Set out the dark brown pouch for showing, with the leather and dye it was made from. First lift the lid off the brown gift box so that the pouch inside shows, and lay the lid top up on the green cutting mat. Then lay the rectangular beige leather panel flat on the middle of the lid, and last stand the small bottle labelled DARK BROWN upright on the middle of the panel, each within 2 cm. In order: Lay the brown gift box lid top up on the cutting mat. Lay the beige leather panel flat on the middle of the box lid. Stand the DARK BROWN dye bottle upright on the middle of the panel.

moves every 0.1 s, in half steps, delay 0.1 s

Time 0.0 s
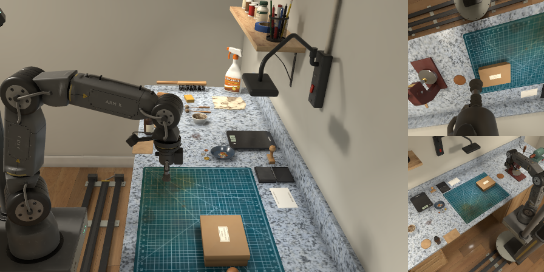C529 R485665475500600500492500600040e399609483

hold
R507508503
R517520508
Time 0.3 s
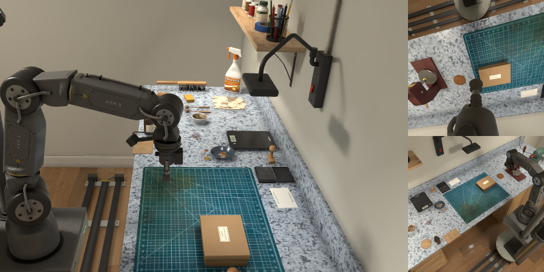C529 R485665475500600500492500600040e399609483

R532536518
R546554526
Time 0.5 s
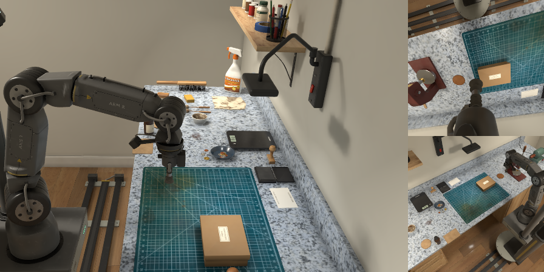C529 R488668476500600500492500600040e400610484

R556566531
R562572533
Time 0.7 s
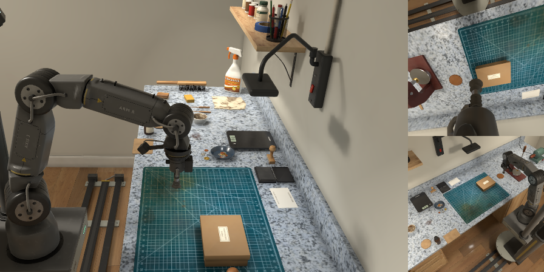C529 R493674479499600500492500600040e406611486

R563574534
R563574534
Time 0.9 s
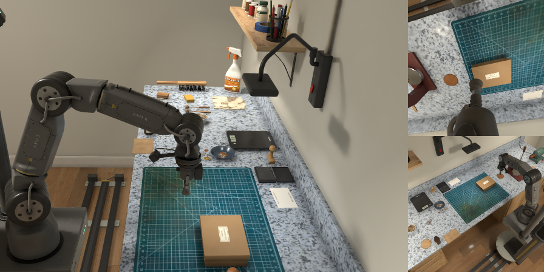C529 R500682483499600500492500600040e414613490

R563572534
R563574534
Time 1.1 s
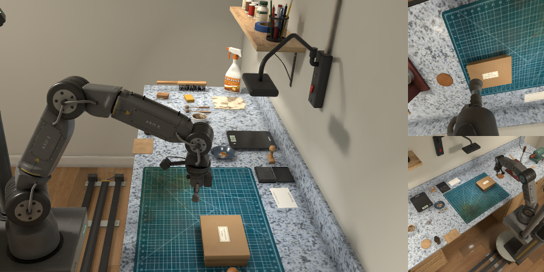C529 R509692488499600500492500600040e426619495

R564574532
R563574534501500497500
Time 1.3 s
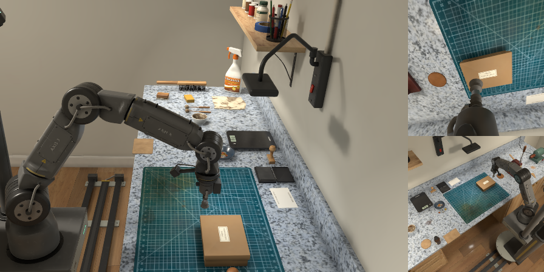C529 R514699490499600500492500600040e429622496

R559570532
R554566531
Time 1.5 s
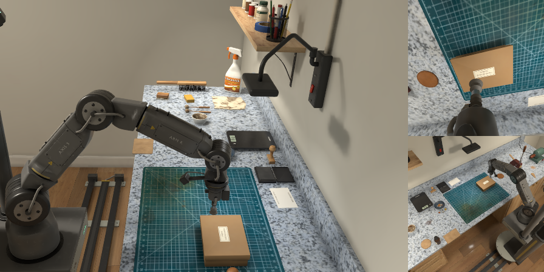C529 R521707494499600500492500600040e437627499

R541560522
R527552514
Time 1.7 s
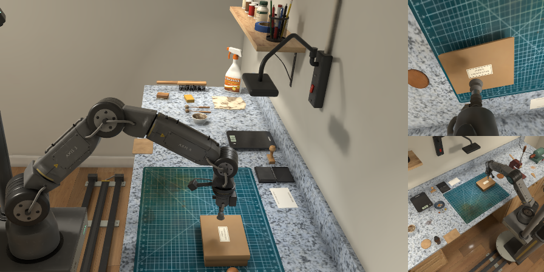C529 R527714497499600500492500600040e443633500

R514540508
R505530504
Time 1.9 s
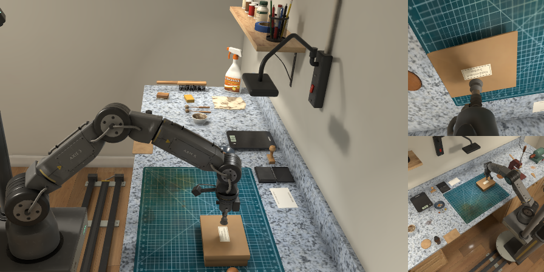C529 R529719498500600500492500600040e447637501

R500518500
hold
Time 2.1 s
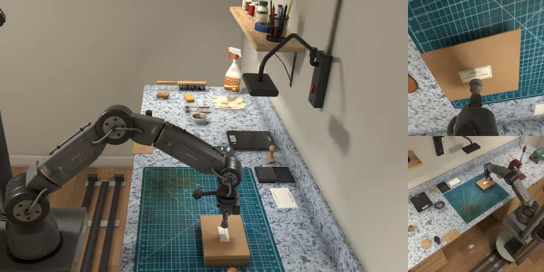C529 R529722499500600500492500600040e448639502

hold
R500502500500500500460
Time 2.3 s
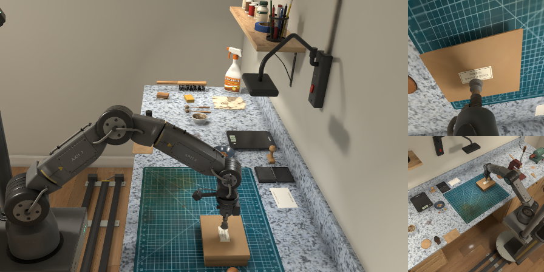C529 R529723499500600500492500600040e449639502

R500514500
R502526499
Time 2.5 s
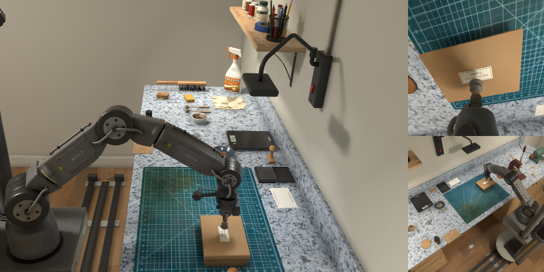C529 R529723499500600500492500600040e449639502

R502530499
R500528500
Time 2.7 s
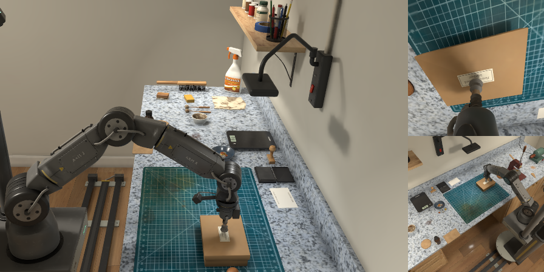C529 R530726498500600500492500600000e450640502

R500524500
R500518500
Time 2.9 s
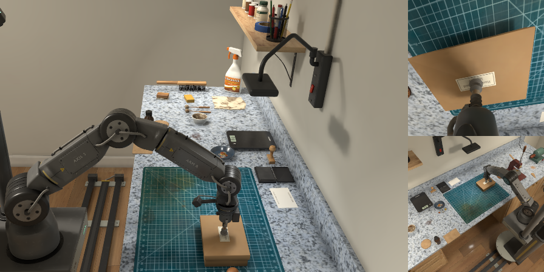C529 R530730498500600500492500600000e451642502

R500510500
hold
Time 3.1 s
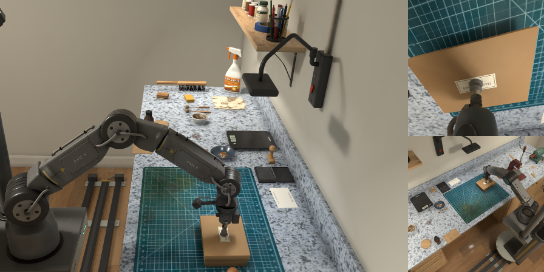C529 R530730498500600500492500600000e451642502

R500500500
R500492500e495498508
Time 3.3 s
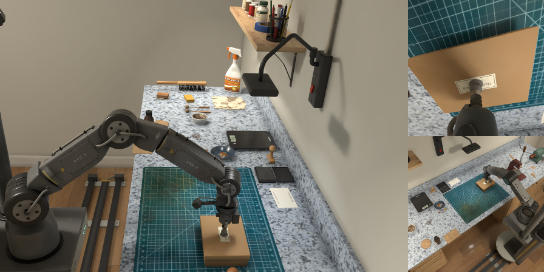C529 R530730498500600500492500600000e451642502

R500478500
R500466500
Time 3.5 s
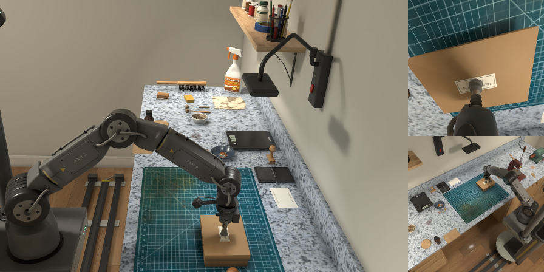C529 R530729498500600500492500600000e451642502

R500458500
R500456500
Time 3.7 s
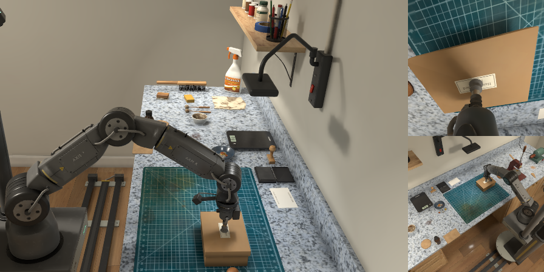C529 R530725498500600500492500600000e450641503

R498462501
R500470500
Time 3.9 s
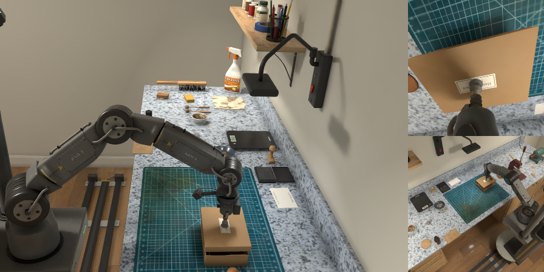C529 R530720498500600500492500600000e448639502

R500484500
hold
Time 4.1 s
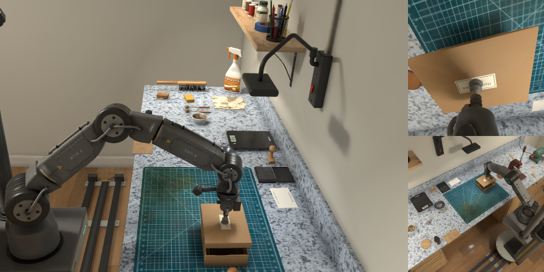C529 R529717498500600500492500600000e447638502

hold
hold
B500506500
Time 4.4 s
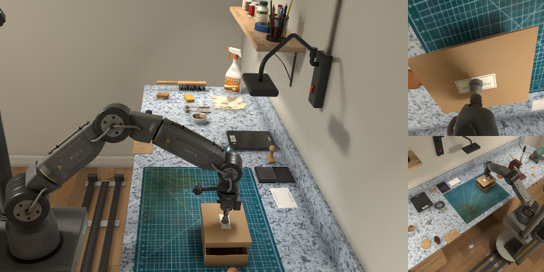C529 R529717498500600500492500600000e447638502

B500517500
B500529500
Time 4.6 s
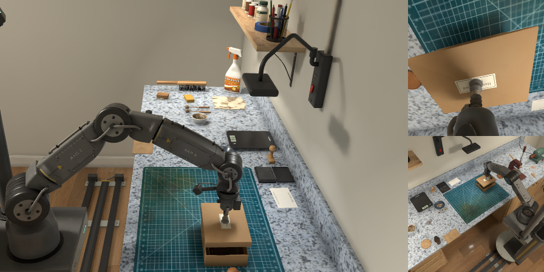C529 R529717500500600500492500600000e447638503

B500540500
B500549500
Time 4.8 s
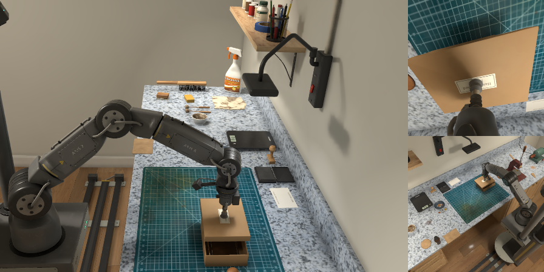C529 R529717507500600500492500600000e447638508

B500556501
B500561501
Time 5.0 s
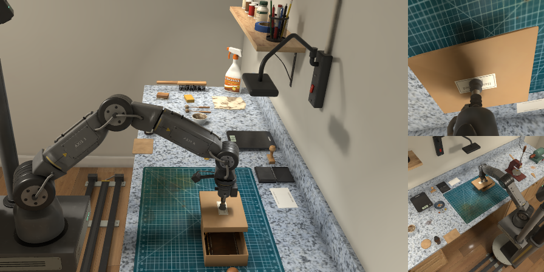C529 R528717518500600500492500600000e446638519

B500564500
B501565500
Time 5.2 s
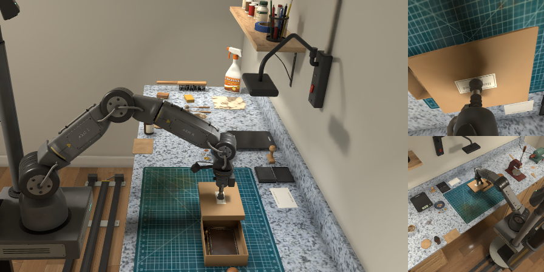C529 R527717533500600500492500600000e445638532

B501563500
B500559501
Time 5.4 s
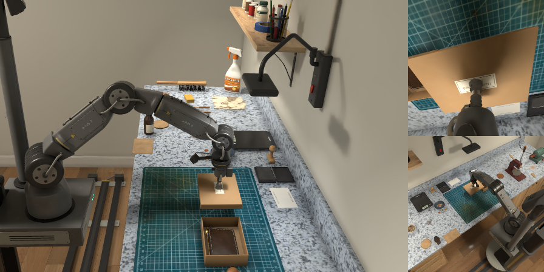C529 R526717547500600500492500600000e444638547

B500552501
B500544500
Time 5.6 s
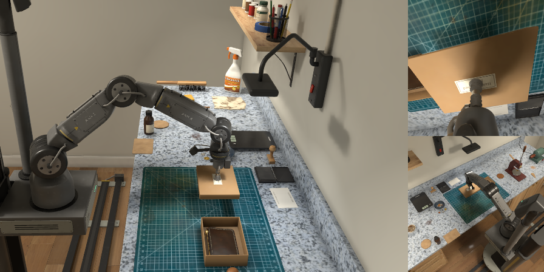C529 R524717560500600500491500600000e443638560

B500534500
B500524500
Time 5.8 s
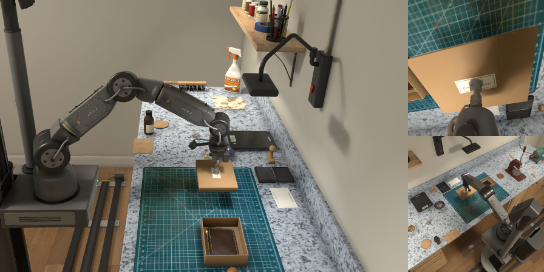C529 R524717569500600500492500600000e442638570

B500512500
hold
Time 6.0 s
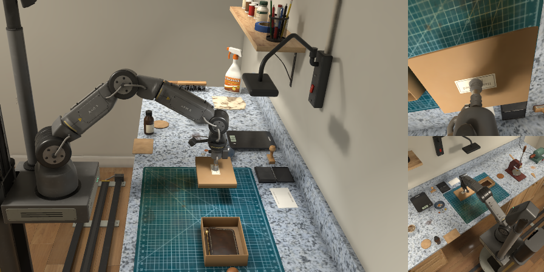C529 R523717574500600500492500600000e441638576

hold
hold
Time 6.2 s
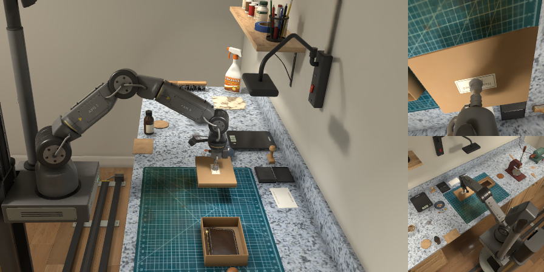C529 R523717573500600500492500600000e441638577

hold
hold
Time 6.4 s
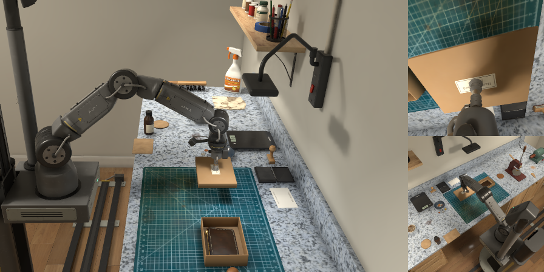C529 R523717573500600500492500600000e441638576

R497500499
R484504500
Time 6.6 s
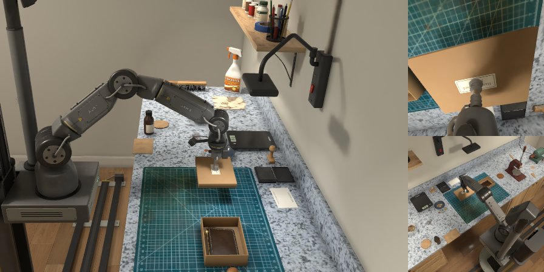C529 R523717573500600500492500600000e441638577

R469510503
R448516503
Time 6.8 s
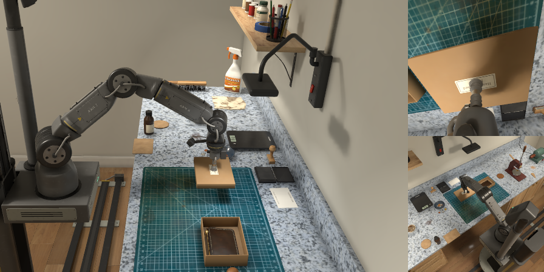C529 R521718574500600500491500600000e440637577

R429524503
R415526503
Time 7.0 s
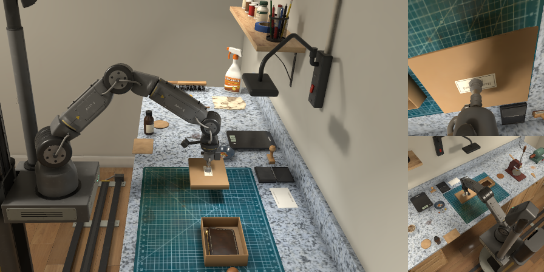C529 R514720574500600500492500600000e437634577

R409528504
R410530506
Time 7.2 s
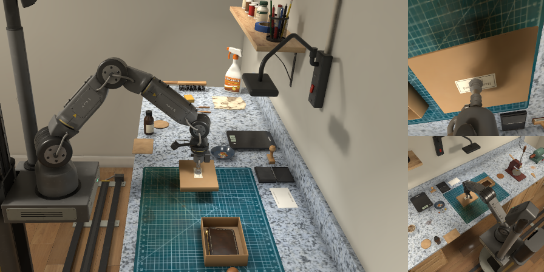C529 R505723574501600500491500600000e432629577

R416530504
R434534503
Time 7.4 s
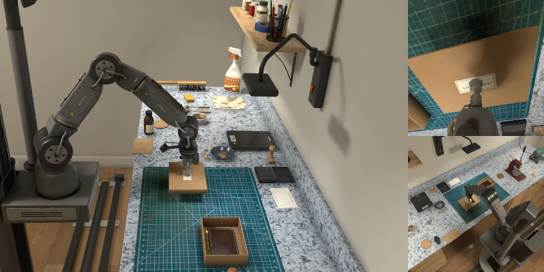C529 R495727575501600500492500600000e426625577

R450538502
R472536503
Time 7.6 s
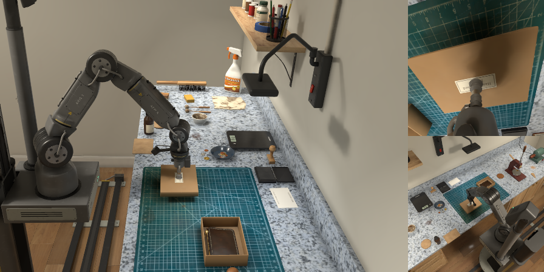C529 R488731575500600500492500600000e423623576

R488532500
R497524499
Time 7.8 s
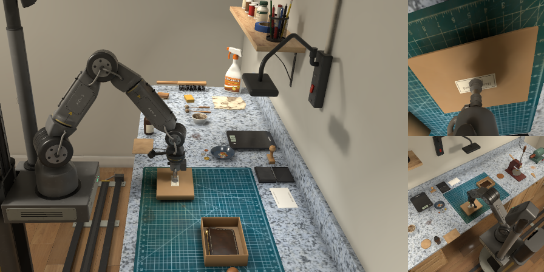C529 R486735576500600500491500600000e423623577

R500516500
R500508500
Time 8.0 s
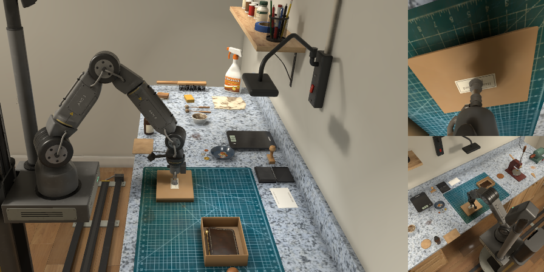C529 R486737575500600500492500600000e425624577

R500506500
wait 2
R500502500500500500530
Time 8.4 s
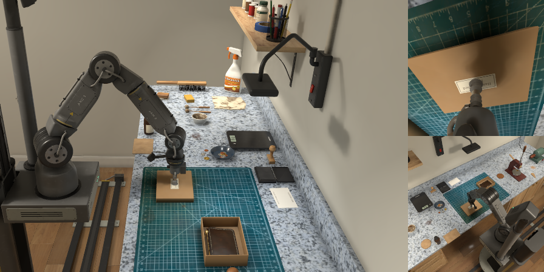C529 R486737575500600500492500600000e425624577

R500498500
R500492500
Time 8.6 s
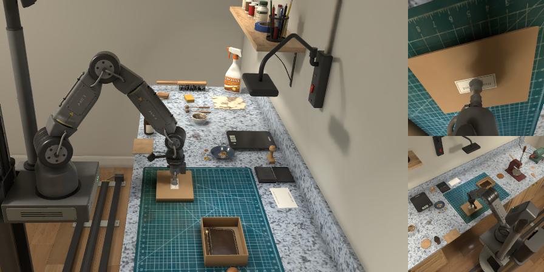C529 R486737575500600500492500600000e425624577

R500482500
R499470503
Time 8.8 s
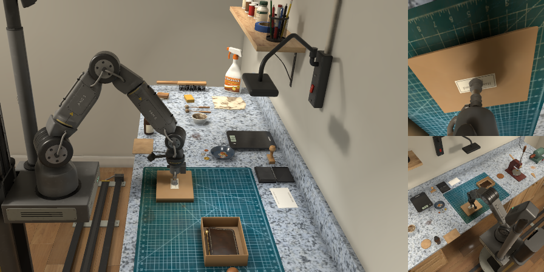C529 R486737575500600500492500600040e425624577

R496458509
R484454528
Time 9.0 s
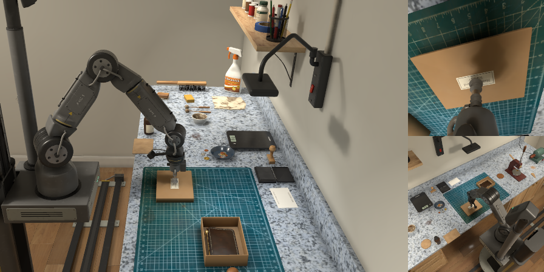C529 R486733576500600500491500600040e423623577

R475456551
R465470573
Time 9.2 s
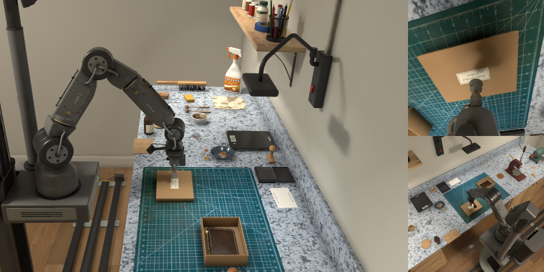C529 R483727580500600500492500600040e416619577

R458486589
R453496596e468496529
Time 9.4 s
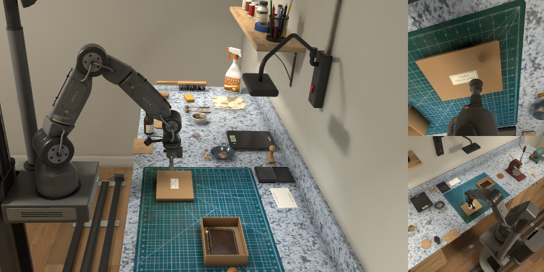C529 R480725586500600500492500600040e414618577

R452500595
R452500595
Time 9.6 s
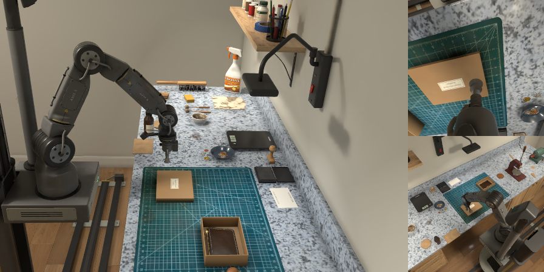C529 R475724596500600500492500600040e411618580

R455500595
R453500596
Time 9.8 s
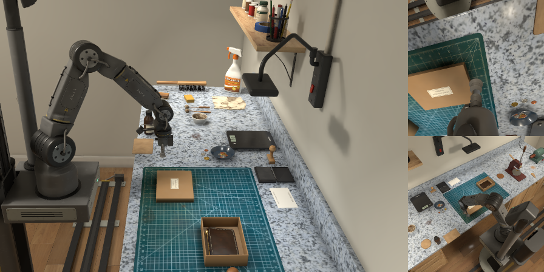C529 R470724607500600500492500600040e408618583

R452500595
R453500596
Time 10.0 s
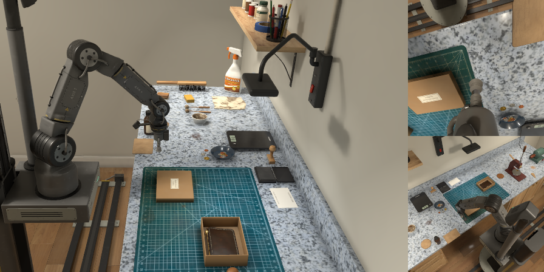C529 R465724617500600500492500600040e406618586

R453500596
R453500596
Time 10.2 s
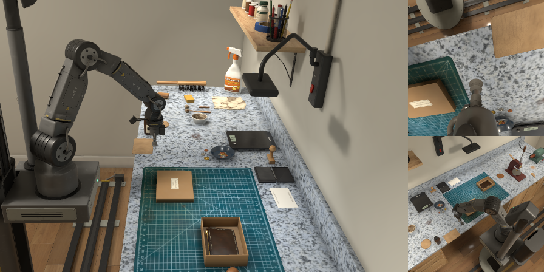C529 R460724628500600500492500600040e404619590

R454502594
R457512587
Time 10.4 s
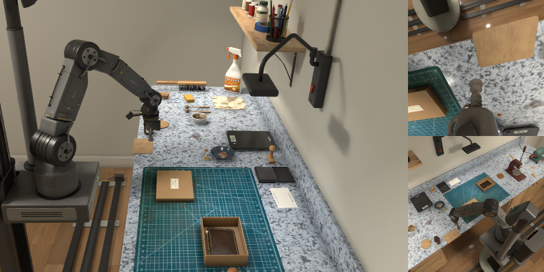C529 R454724639500600500492500600040e402620594

R462522577
R475534551e494524541
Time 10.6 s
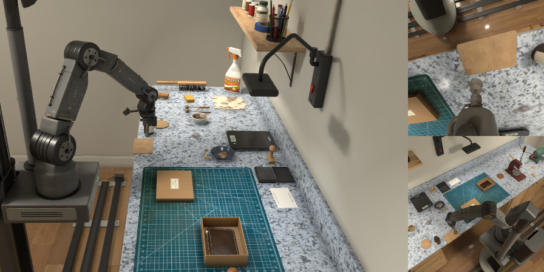C529 R450725648500600499492501600040e401623598

R487542524
R495538510
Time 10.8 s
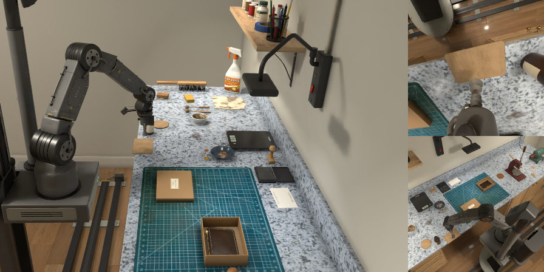C529 R447729655500600499491501600040e401625603

R499528503
hold
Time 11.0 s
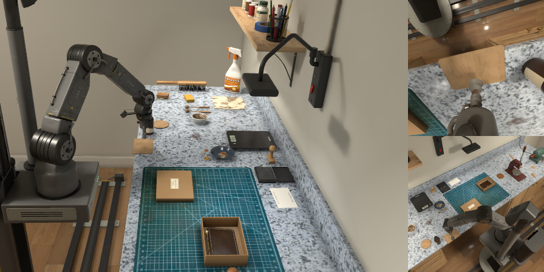C529 R446733656500600499492501600040e401627606

hold
R500500500
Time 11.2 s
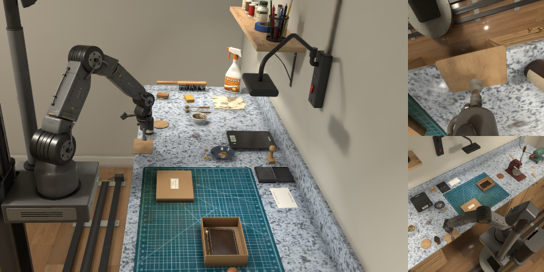C529 R446735656500600500492500600040e402628606

hold
R499504498500500500460
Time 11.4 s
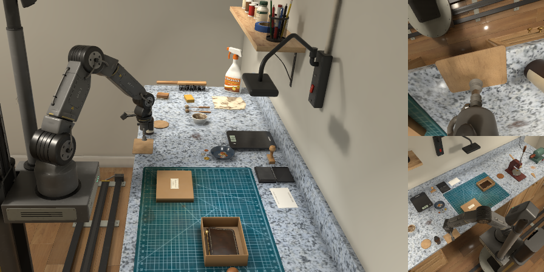C529 R446735656500600500492500600040e402628606

R497514495
R493526492
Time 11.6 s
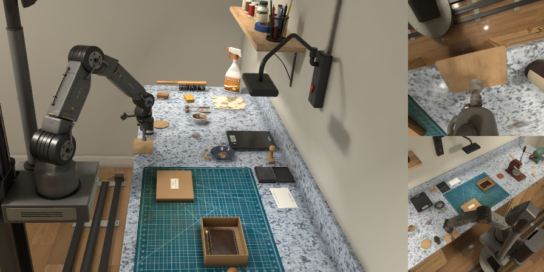C529 R446736656500600500492500600040e402628607

R495530496
R498530497
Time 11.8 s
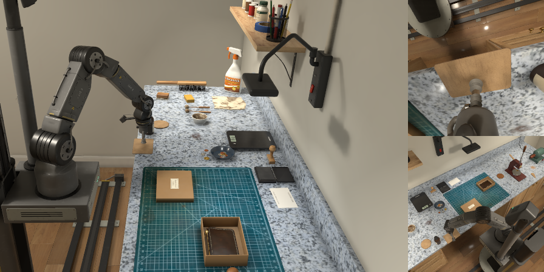C529 R445739655500600500492500600000e402629607

R501526497
R500518500
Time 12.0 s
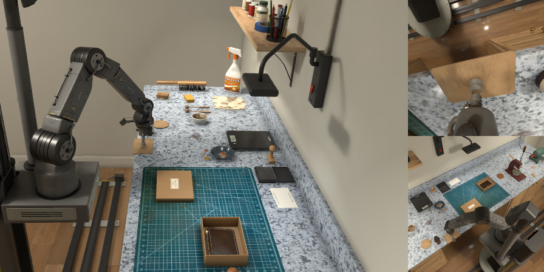C529 R445742655500600500492500600000e403630609

R500510500
R500508500
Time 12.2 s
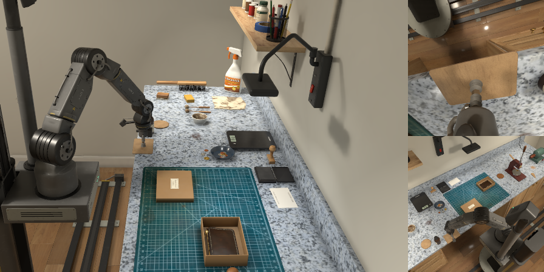C529 R445743655500600500492500600000e404631609

R500502500
R500492500
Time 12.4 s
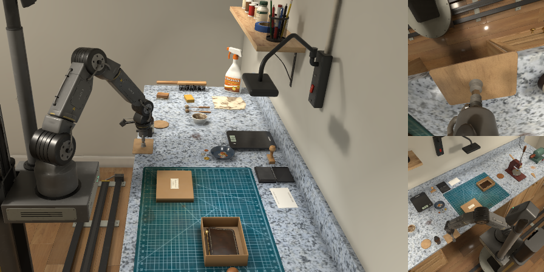C529 R445743655500600500492500600000e404631609

R500478500
R500464500
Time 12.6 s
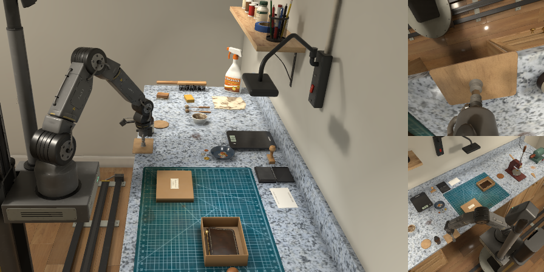C529 R445741655500600500492500600000e403630609

R500456500
R500452500
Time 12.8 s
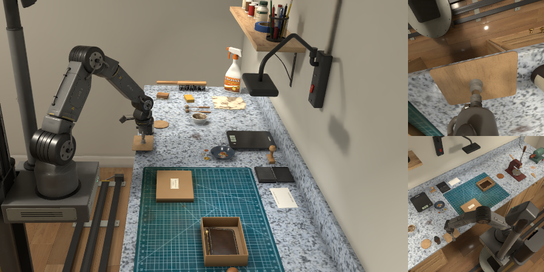C529 R445737655500600500492500600000e402629607

R500458500
R500468500
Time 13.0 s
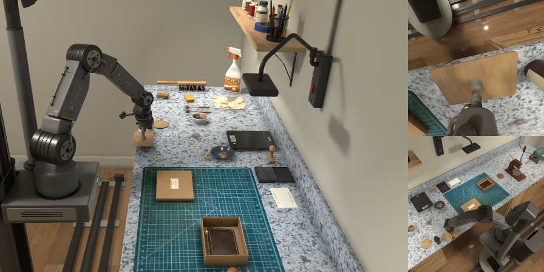C529 R445732655500600500492500600000e401626605

R500484500
hold
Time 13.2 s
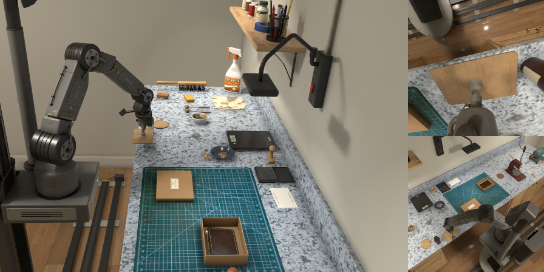C529 R445729655500600500492500600000e400625603

hold
R508500486
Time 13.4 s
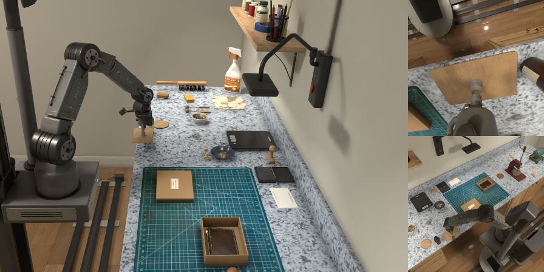C529 R445729655500600500492500600000e400625603

R518500468
R528500446
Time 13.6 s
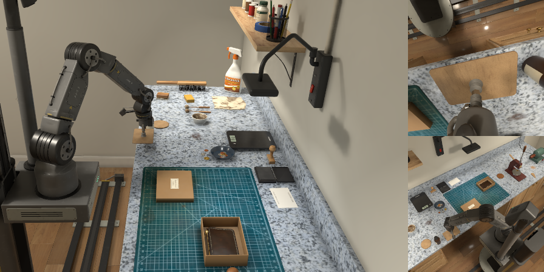C529 R446729652500600500492500600000e400624602

R538500428
R542498416
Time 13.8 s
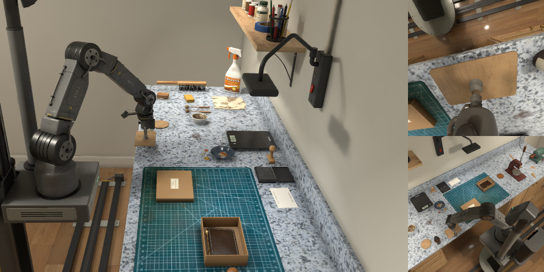C529 R449729646500600500491500600000e401623600

R545500412
R547500411
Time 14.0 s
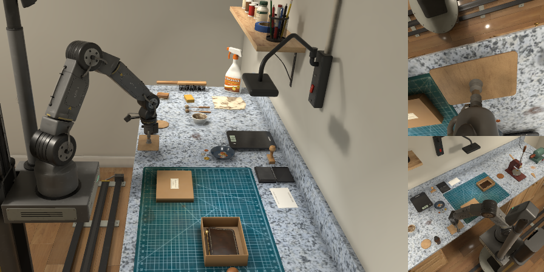C529 R454729636500600500492500600000e403621595

R547500411
R545500409
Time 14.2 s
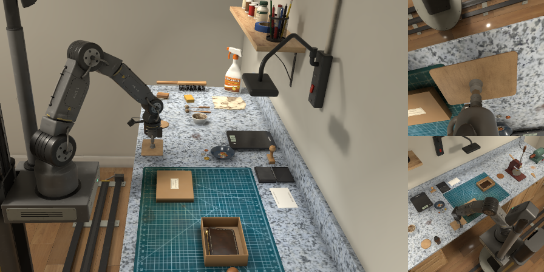C529 R460729626500600500492500600000e405620591

R547500408
R547500408e519498477
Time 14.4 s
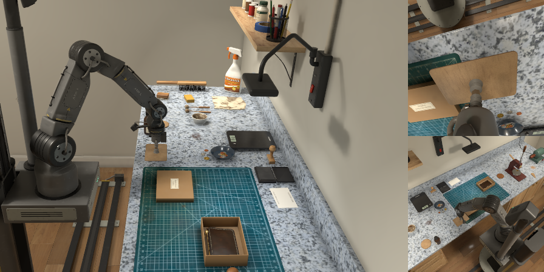C529 R465729616500600500491500600000e407619588

R547500411
R547500411
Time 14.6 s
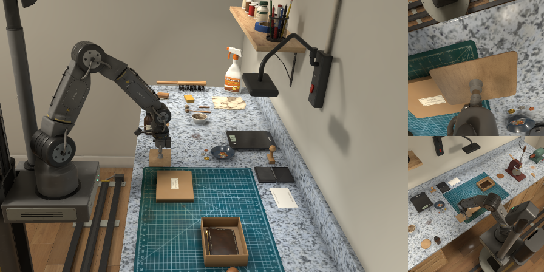C529 R470729606500600500492500600000e410619585

R547500408
R545500409
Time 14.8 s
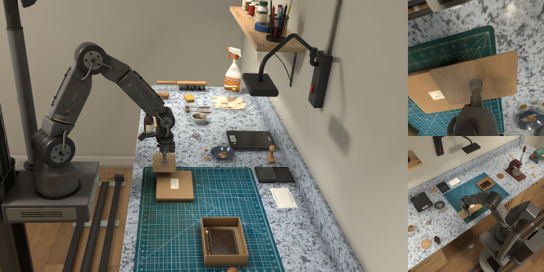C529 R475729596500600500492500600000e412619582

R542502416
R538510428
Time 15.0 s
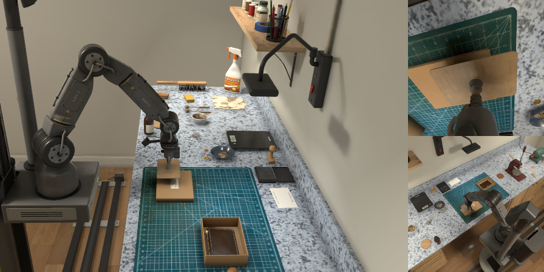C529 R480729586500600500492500600000e415619579

R530520442
R520528464
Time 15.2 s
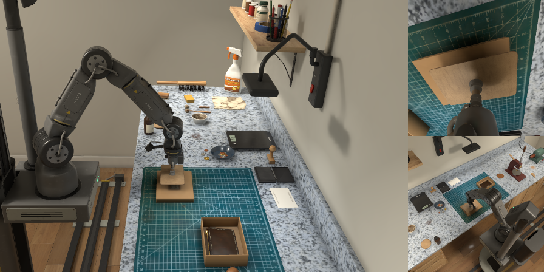C529 R484730579500600500492500600000e419620577

R508532483
R501528495
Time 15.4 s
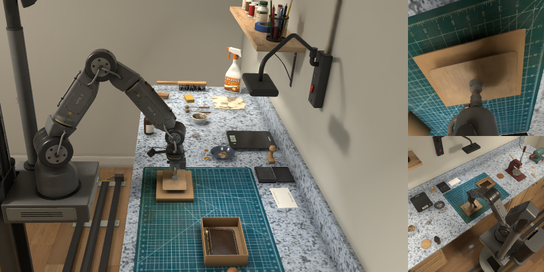C529 R486734576500600500492500600000e422622576

R500520500
hold
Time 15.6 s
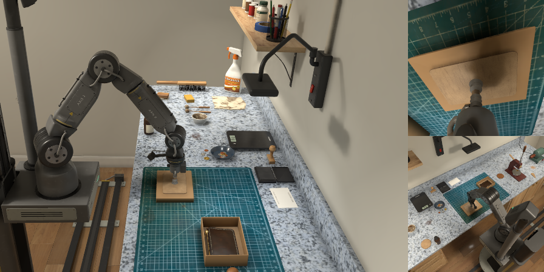C529 R486736575500600500492500600000e424624577

hold
R500502500500500500530
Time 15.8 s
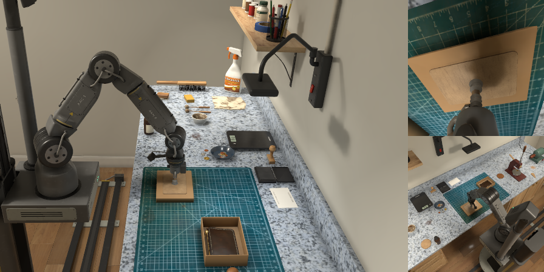C529 R486737575500600500492500600000e425624577

R500498500
R500492500
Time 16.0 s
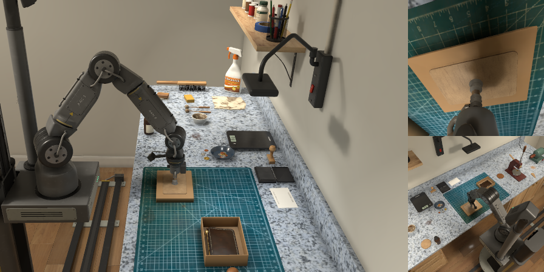C529 R486737575500600500492500600000e425624577

R498482501
R498468501
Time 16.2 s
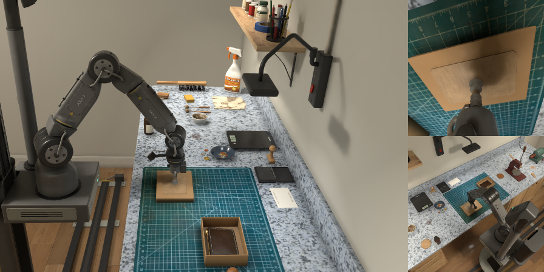C529 R486736575500600500492500600040e425624577

R499454503
R497436511
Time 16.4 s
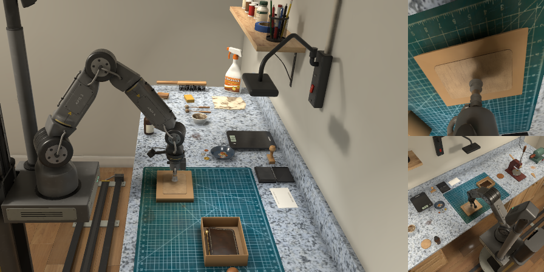C529 R485731576500600500492500600040e422622576

R494424520
R488416538
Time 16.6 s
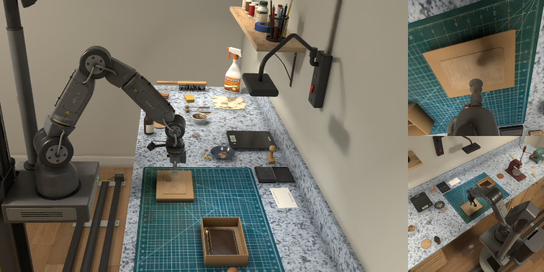C529 R485724577500600500492500600040e418620575

R482418555
R474428572
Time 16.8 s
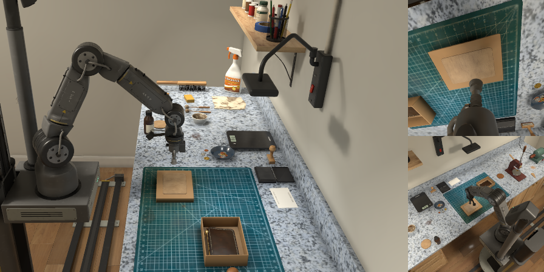C529 R484714582501600500492500600040e413617574

R471442583
R470458593
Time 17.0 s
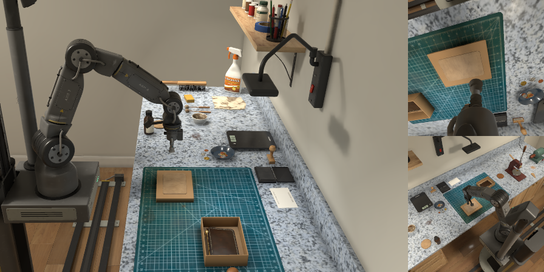C529 R480707590501600500492500600040e407614573

R467470600
R466478602
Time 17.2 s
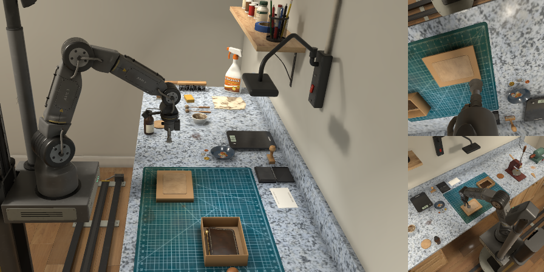C529 R477703601501600500492500600040e404614574

R466486602
R466494602e494508536
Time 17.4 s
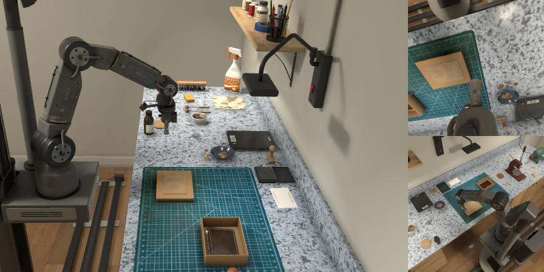C529 R473701612500600500492500600040e403614576

R465498601
R465500603
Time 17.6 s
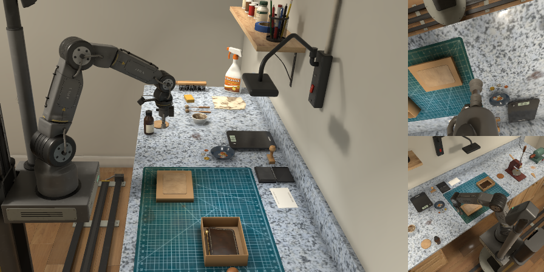C529 R469700623500600499492501600040e402614579

R466500602
R465500603
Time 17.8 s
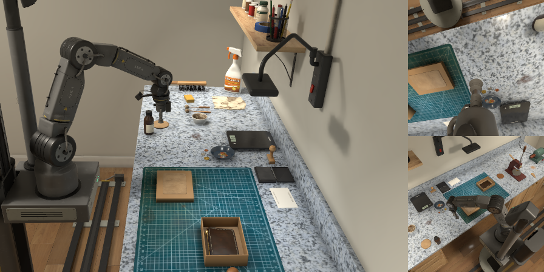C529 R466700635500600499492501600040e402616584

R465500603
R465500603
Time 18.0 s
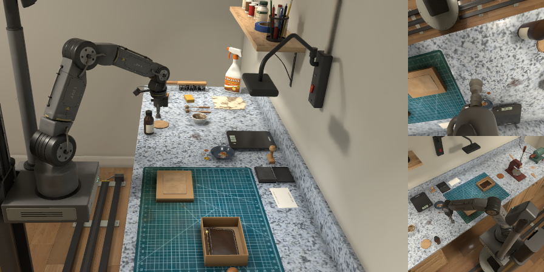C529 R462700646500600499492501600040e402618589

R466502602
R466502602
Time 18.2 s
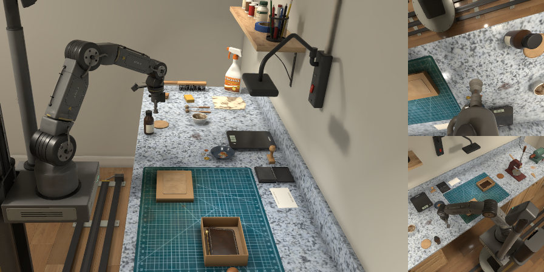C529 R458700658500600499492501600040e403621594

R465500601
R467500595
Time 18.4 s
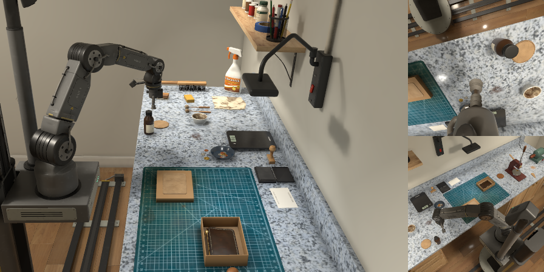C529 R453700672500600499492501600040e404627604

R470504589
R478516567
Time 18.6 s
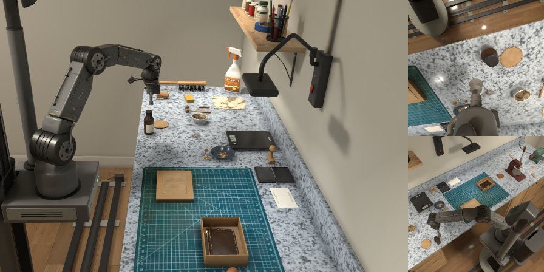C529 R451700679500600499492501600040e404629607

R484526547
R493526523
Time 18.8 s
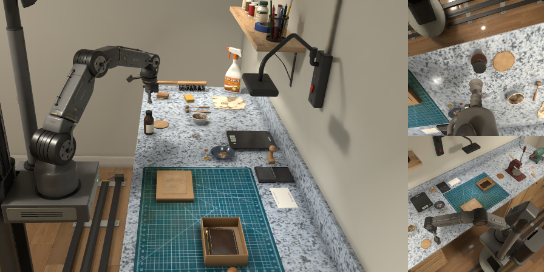C529 R448702686500600499492501600040e404633612

R497524507
hold
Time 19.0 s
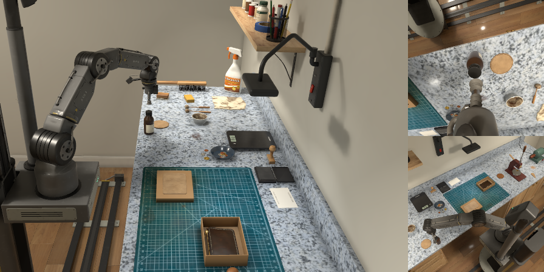C529 R448705688500600499492501600040e404636614

R500504500
hold
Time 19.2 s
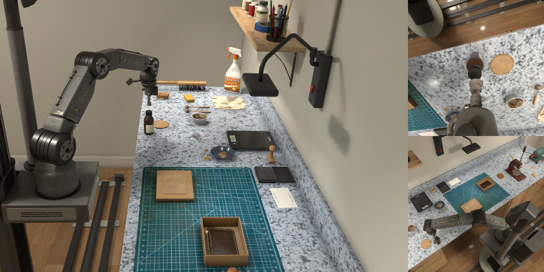C529 R448706688500600500492500600040e404636614

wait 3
R500514496501500502460
R499528494e495502503
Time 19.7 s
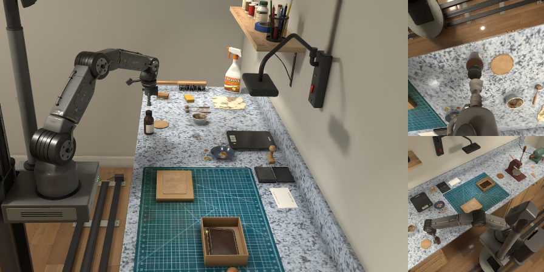C529 R448706688500600500492500600040e405636614

R500530496500500500500
R498528501
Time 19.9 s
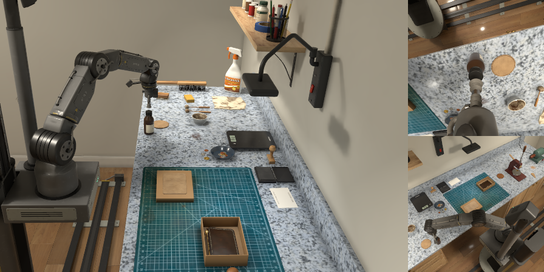C529 R448709687500600500492500600040e404636615

R500524500
R500520500
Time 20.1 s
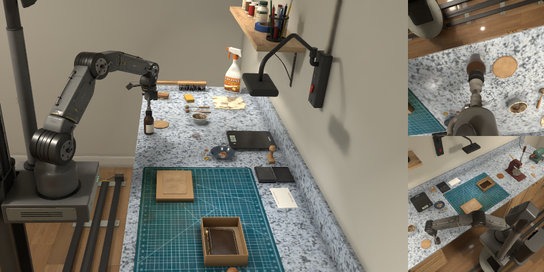C529 R447712687500600500492500600000e404637616

hold
hold
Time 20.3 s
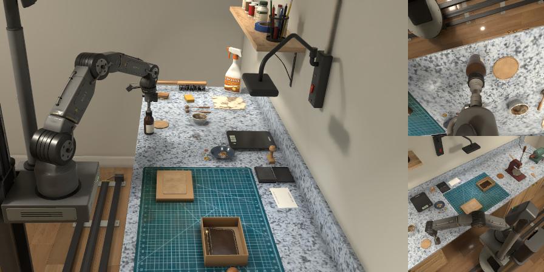C529 R447714687500600500492500600000e404637616

R500500500
R500492500
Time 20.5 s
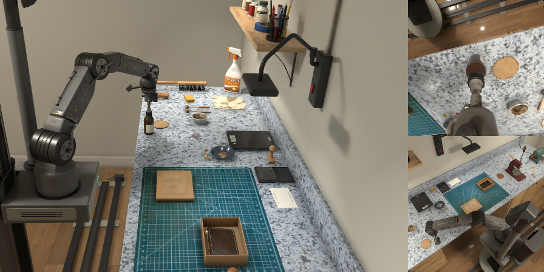C529 R447714687500600500492500600000e404637616

R500476500
R500464500
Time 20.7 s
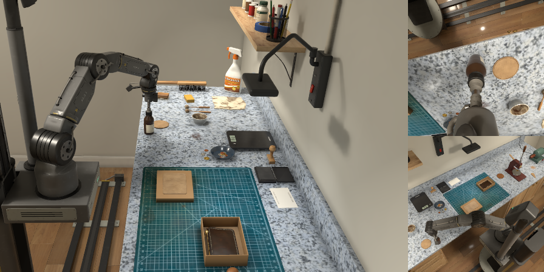C529 R447713687500600500492500600000e404637616

R500454500
R500452500
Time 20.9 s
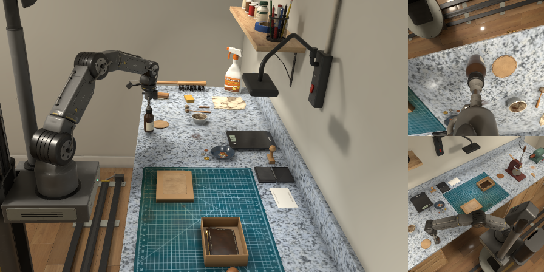C529 R447709687500600500491500600000e404636615

R500458500
R500468500
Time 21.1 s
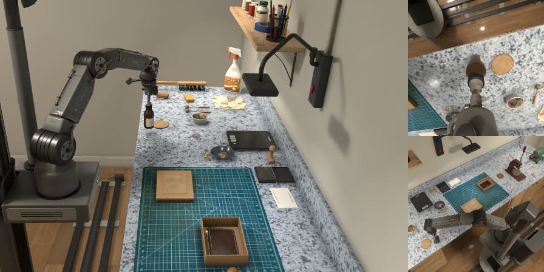C529 R447704687500600500491500600000e404635614

R500484500
hold
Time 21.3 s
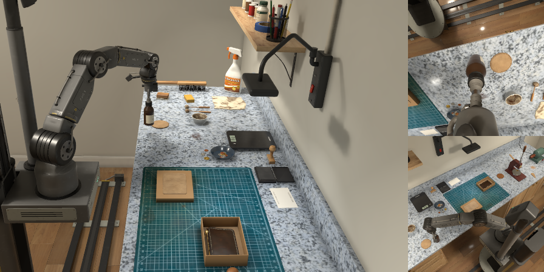C529 R447701687500600500492500600000e403634613

R500500500
hold
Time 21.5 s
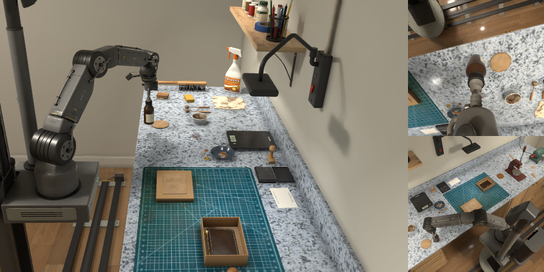C529 R448700687500600500492500600000e403634613

R501500497
R504500484
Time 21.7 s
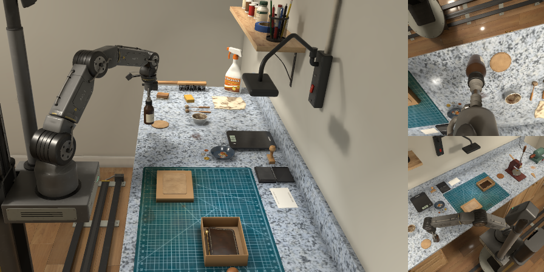C529 R448700687500600500492500600000e403634613

R511498465
R521498438
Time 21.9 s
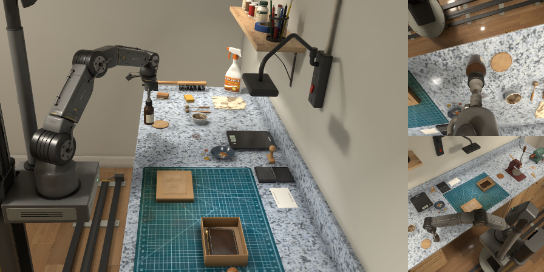C529 R448700686500600500492500600000e403633612

R529500417
R533500405
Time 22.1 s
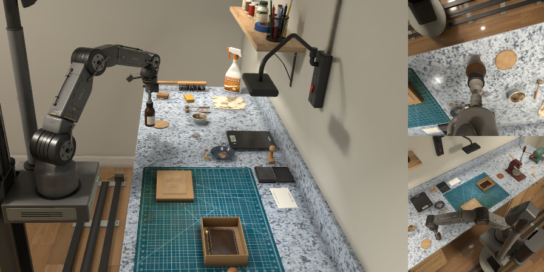C529 R450700679500600500491500600000e403630608

R534498402
R534498402
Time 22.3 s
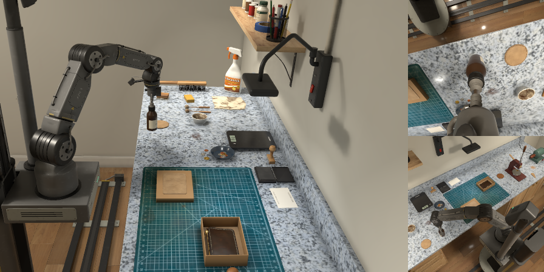C529 R454700669500600500492500600000e403625602

R535498399
R535500399
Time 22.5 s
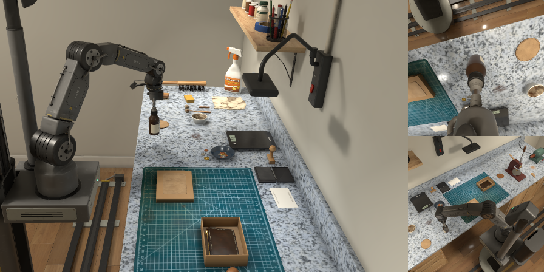C529 R457700658500600501491499600000e403621596

R535500399
R535500399
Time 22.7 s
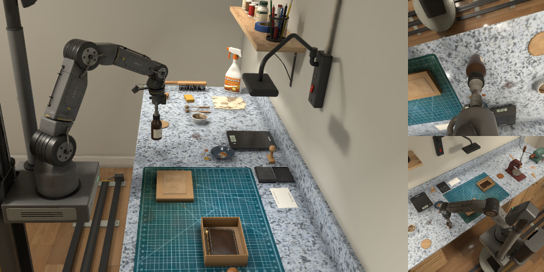C529 R461700647500600501491499600000e403618590

R535498399
R535498399
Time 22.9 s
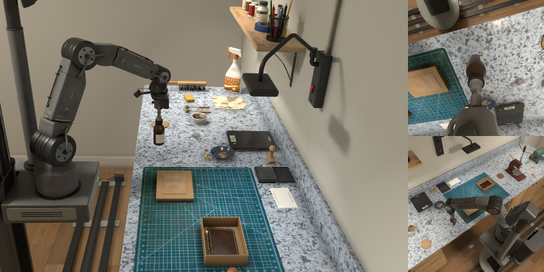C529 R465700636500600500491500600000e402616585

R536500401
R536500401
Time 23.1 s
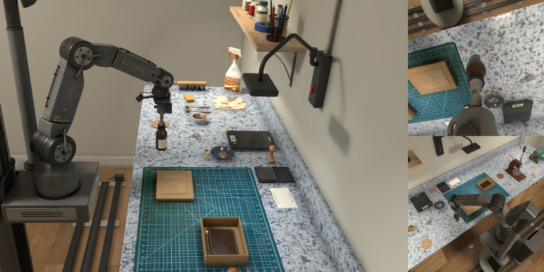C529 R469700625500600500491500600000e402615580

R534500402
R533498400
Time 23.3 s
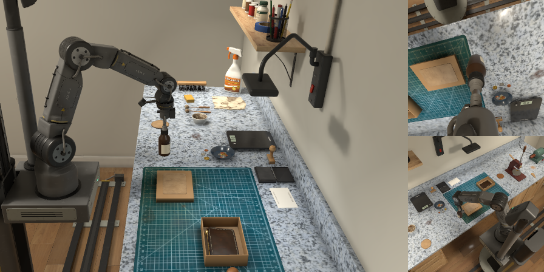C529 R473700614500600500491500600000e402614577

R535500399
R535500399
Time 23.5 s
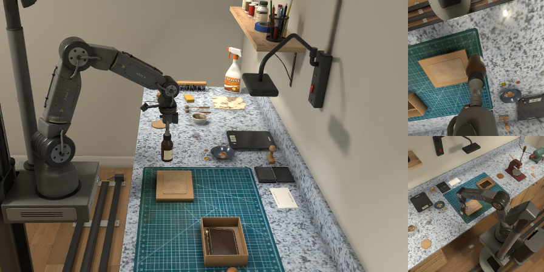C529 R476700603500600501491499600000e403613573

R533500405e511500491
R530506414
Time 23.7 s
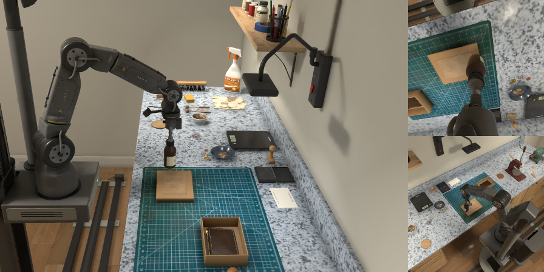C529 R480700592500600501492499600000e404613571

R525516429
R517526455
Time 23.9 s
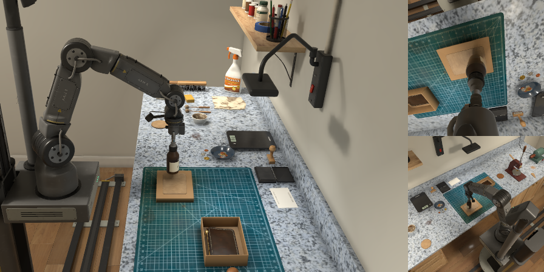C529 R484700582500600501491499600000e405613571

R508530479
R502528492
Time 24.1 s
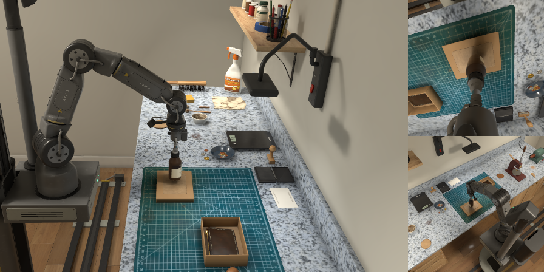C529 R486704576500600500491500600000e409614571

R499520498
R498510501
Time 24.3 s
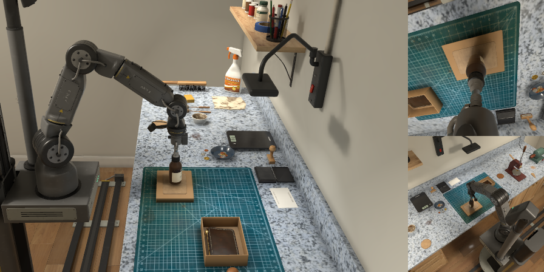C529 R486706575500600500492500600000e409615571

hold
hold
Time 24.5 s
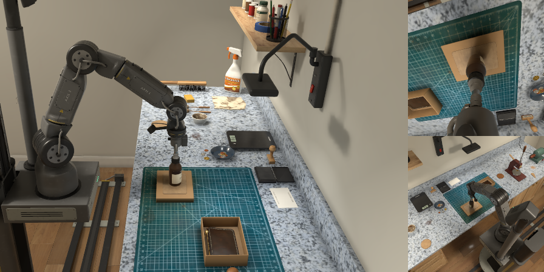C529 R486707575500600500492500600000e410615571

R500500500500500500530
R500498500
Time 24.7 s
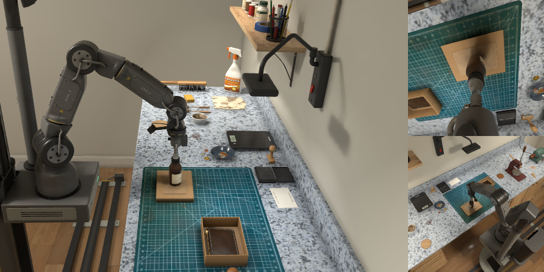C529 R486707575500600500492500600000e410615571

R500492500
R500482500
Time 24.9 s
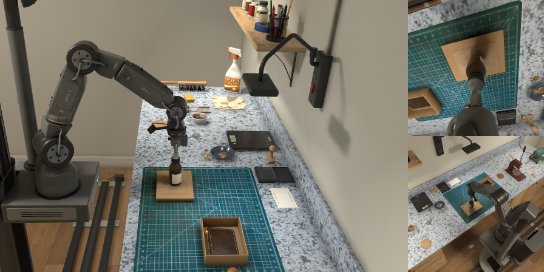C529 R486707575500600500492500600000e410615571

R498470501
R498458501
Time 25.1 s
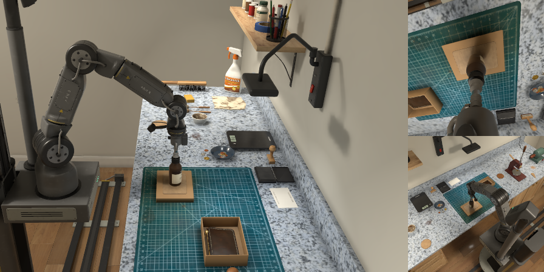C529 R486706575500600500492500600040e409615571

R493442500
R483432499
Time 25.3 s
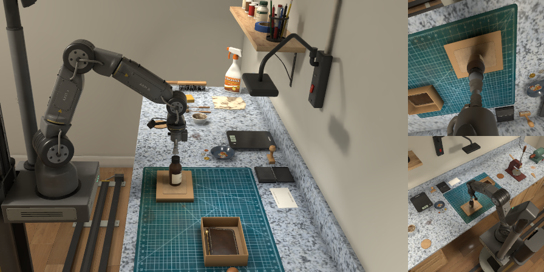C529 R486701575500600500492500600040e407614570

R457432495
R433442494
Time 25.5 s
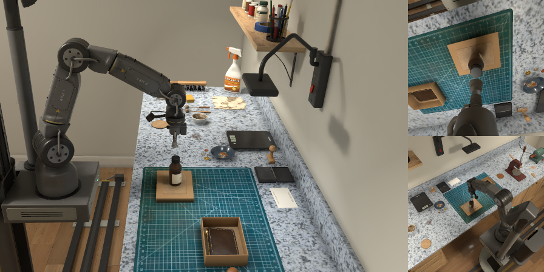C529 R484694575500600500491500600040e403612567

R417464494
R414488494
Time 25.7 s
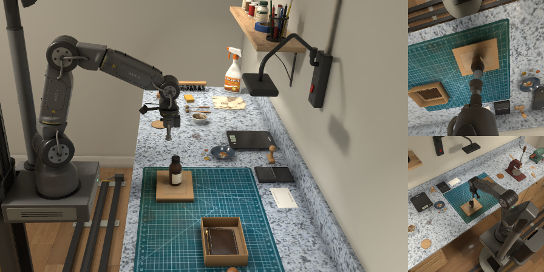C529 R477687575500600500492500600040e394610562

R431500495
R453500496
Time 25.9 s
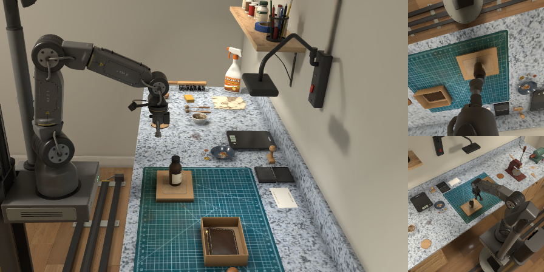C529 R467685574500600500492500600040e386609556

R477500497
hold
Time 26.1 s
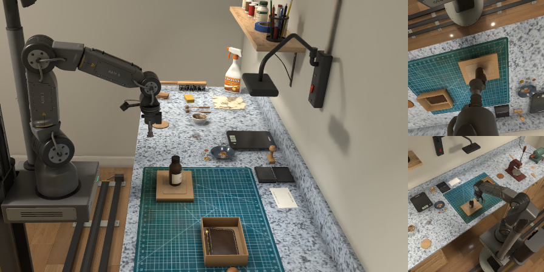C529 R462685573500600500492500600040e381609553

hold
hold
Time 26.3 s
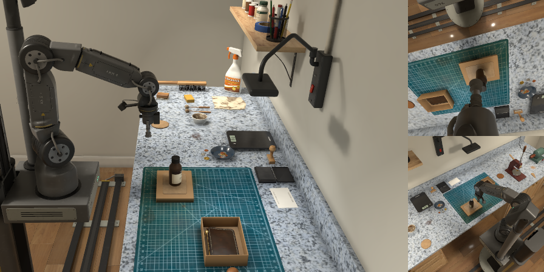C529 R461685573500600500492500600040e380609552

hold
hold
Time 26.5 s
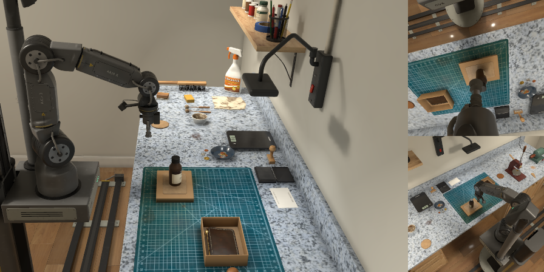C529 R461685573500600500492500600040e380609552

hold
hold
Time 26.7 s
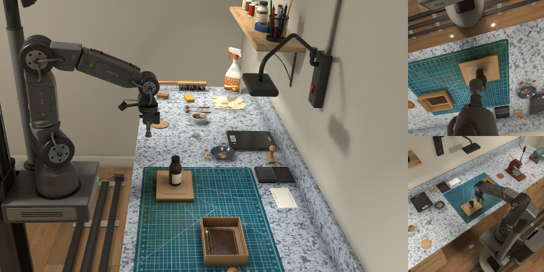C529 R461685573500600500492500600040e381609552

hold
hold
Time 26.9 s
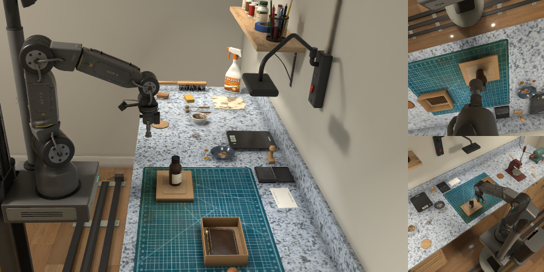C529 R461685573500600500492500600040e381609552

hold
hold
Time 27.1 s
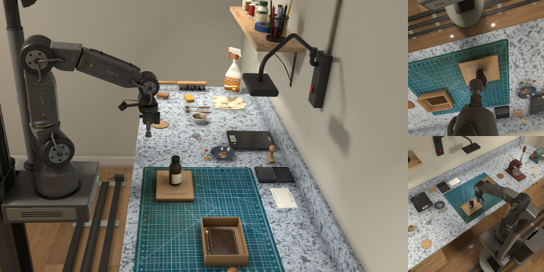C529 R461685573500600500492500600040e381609552

done
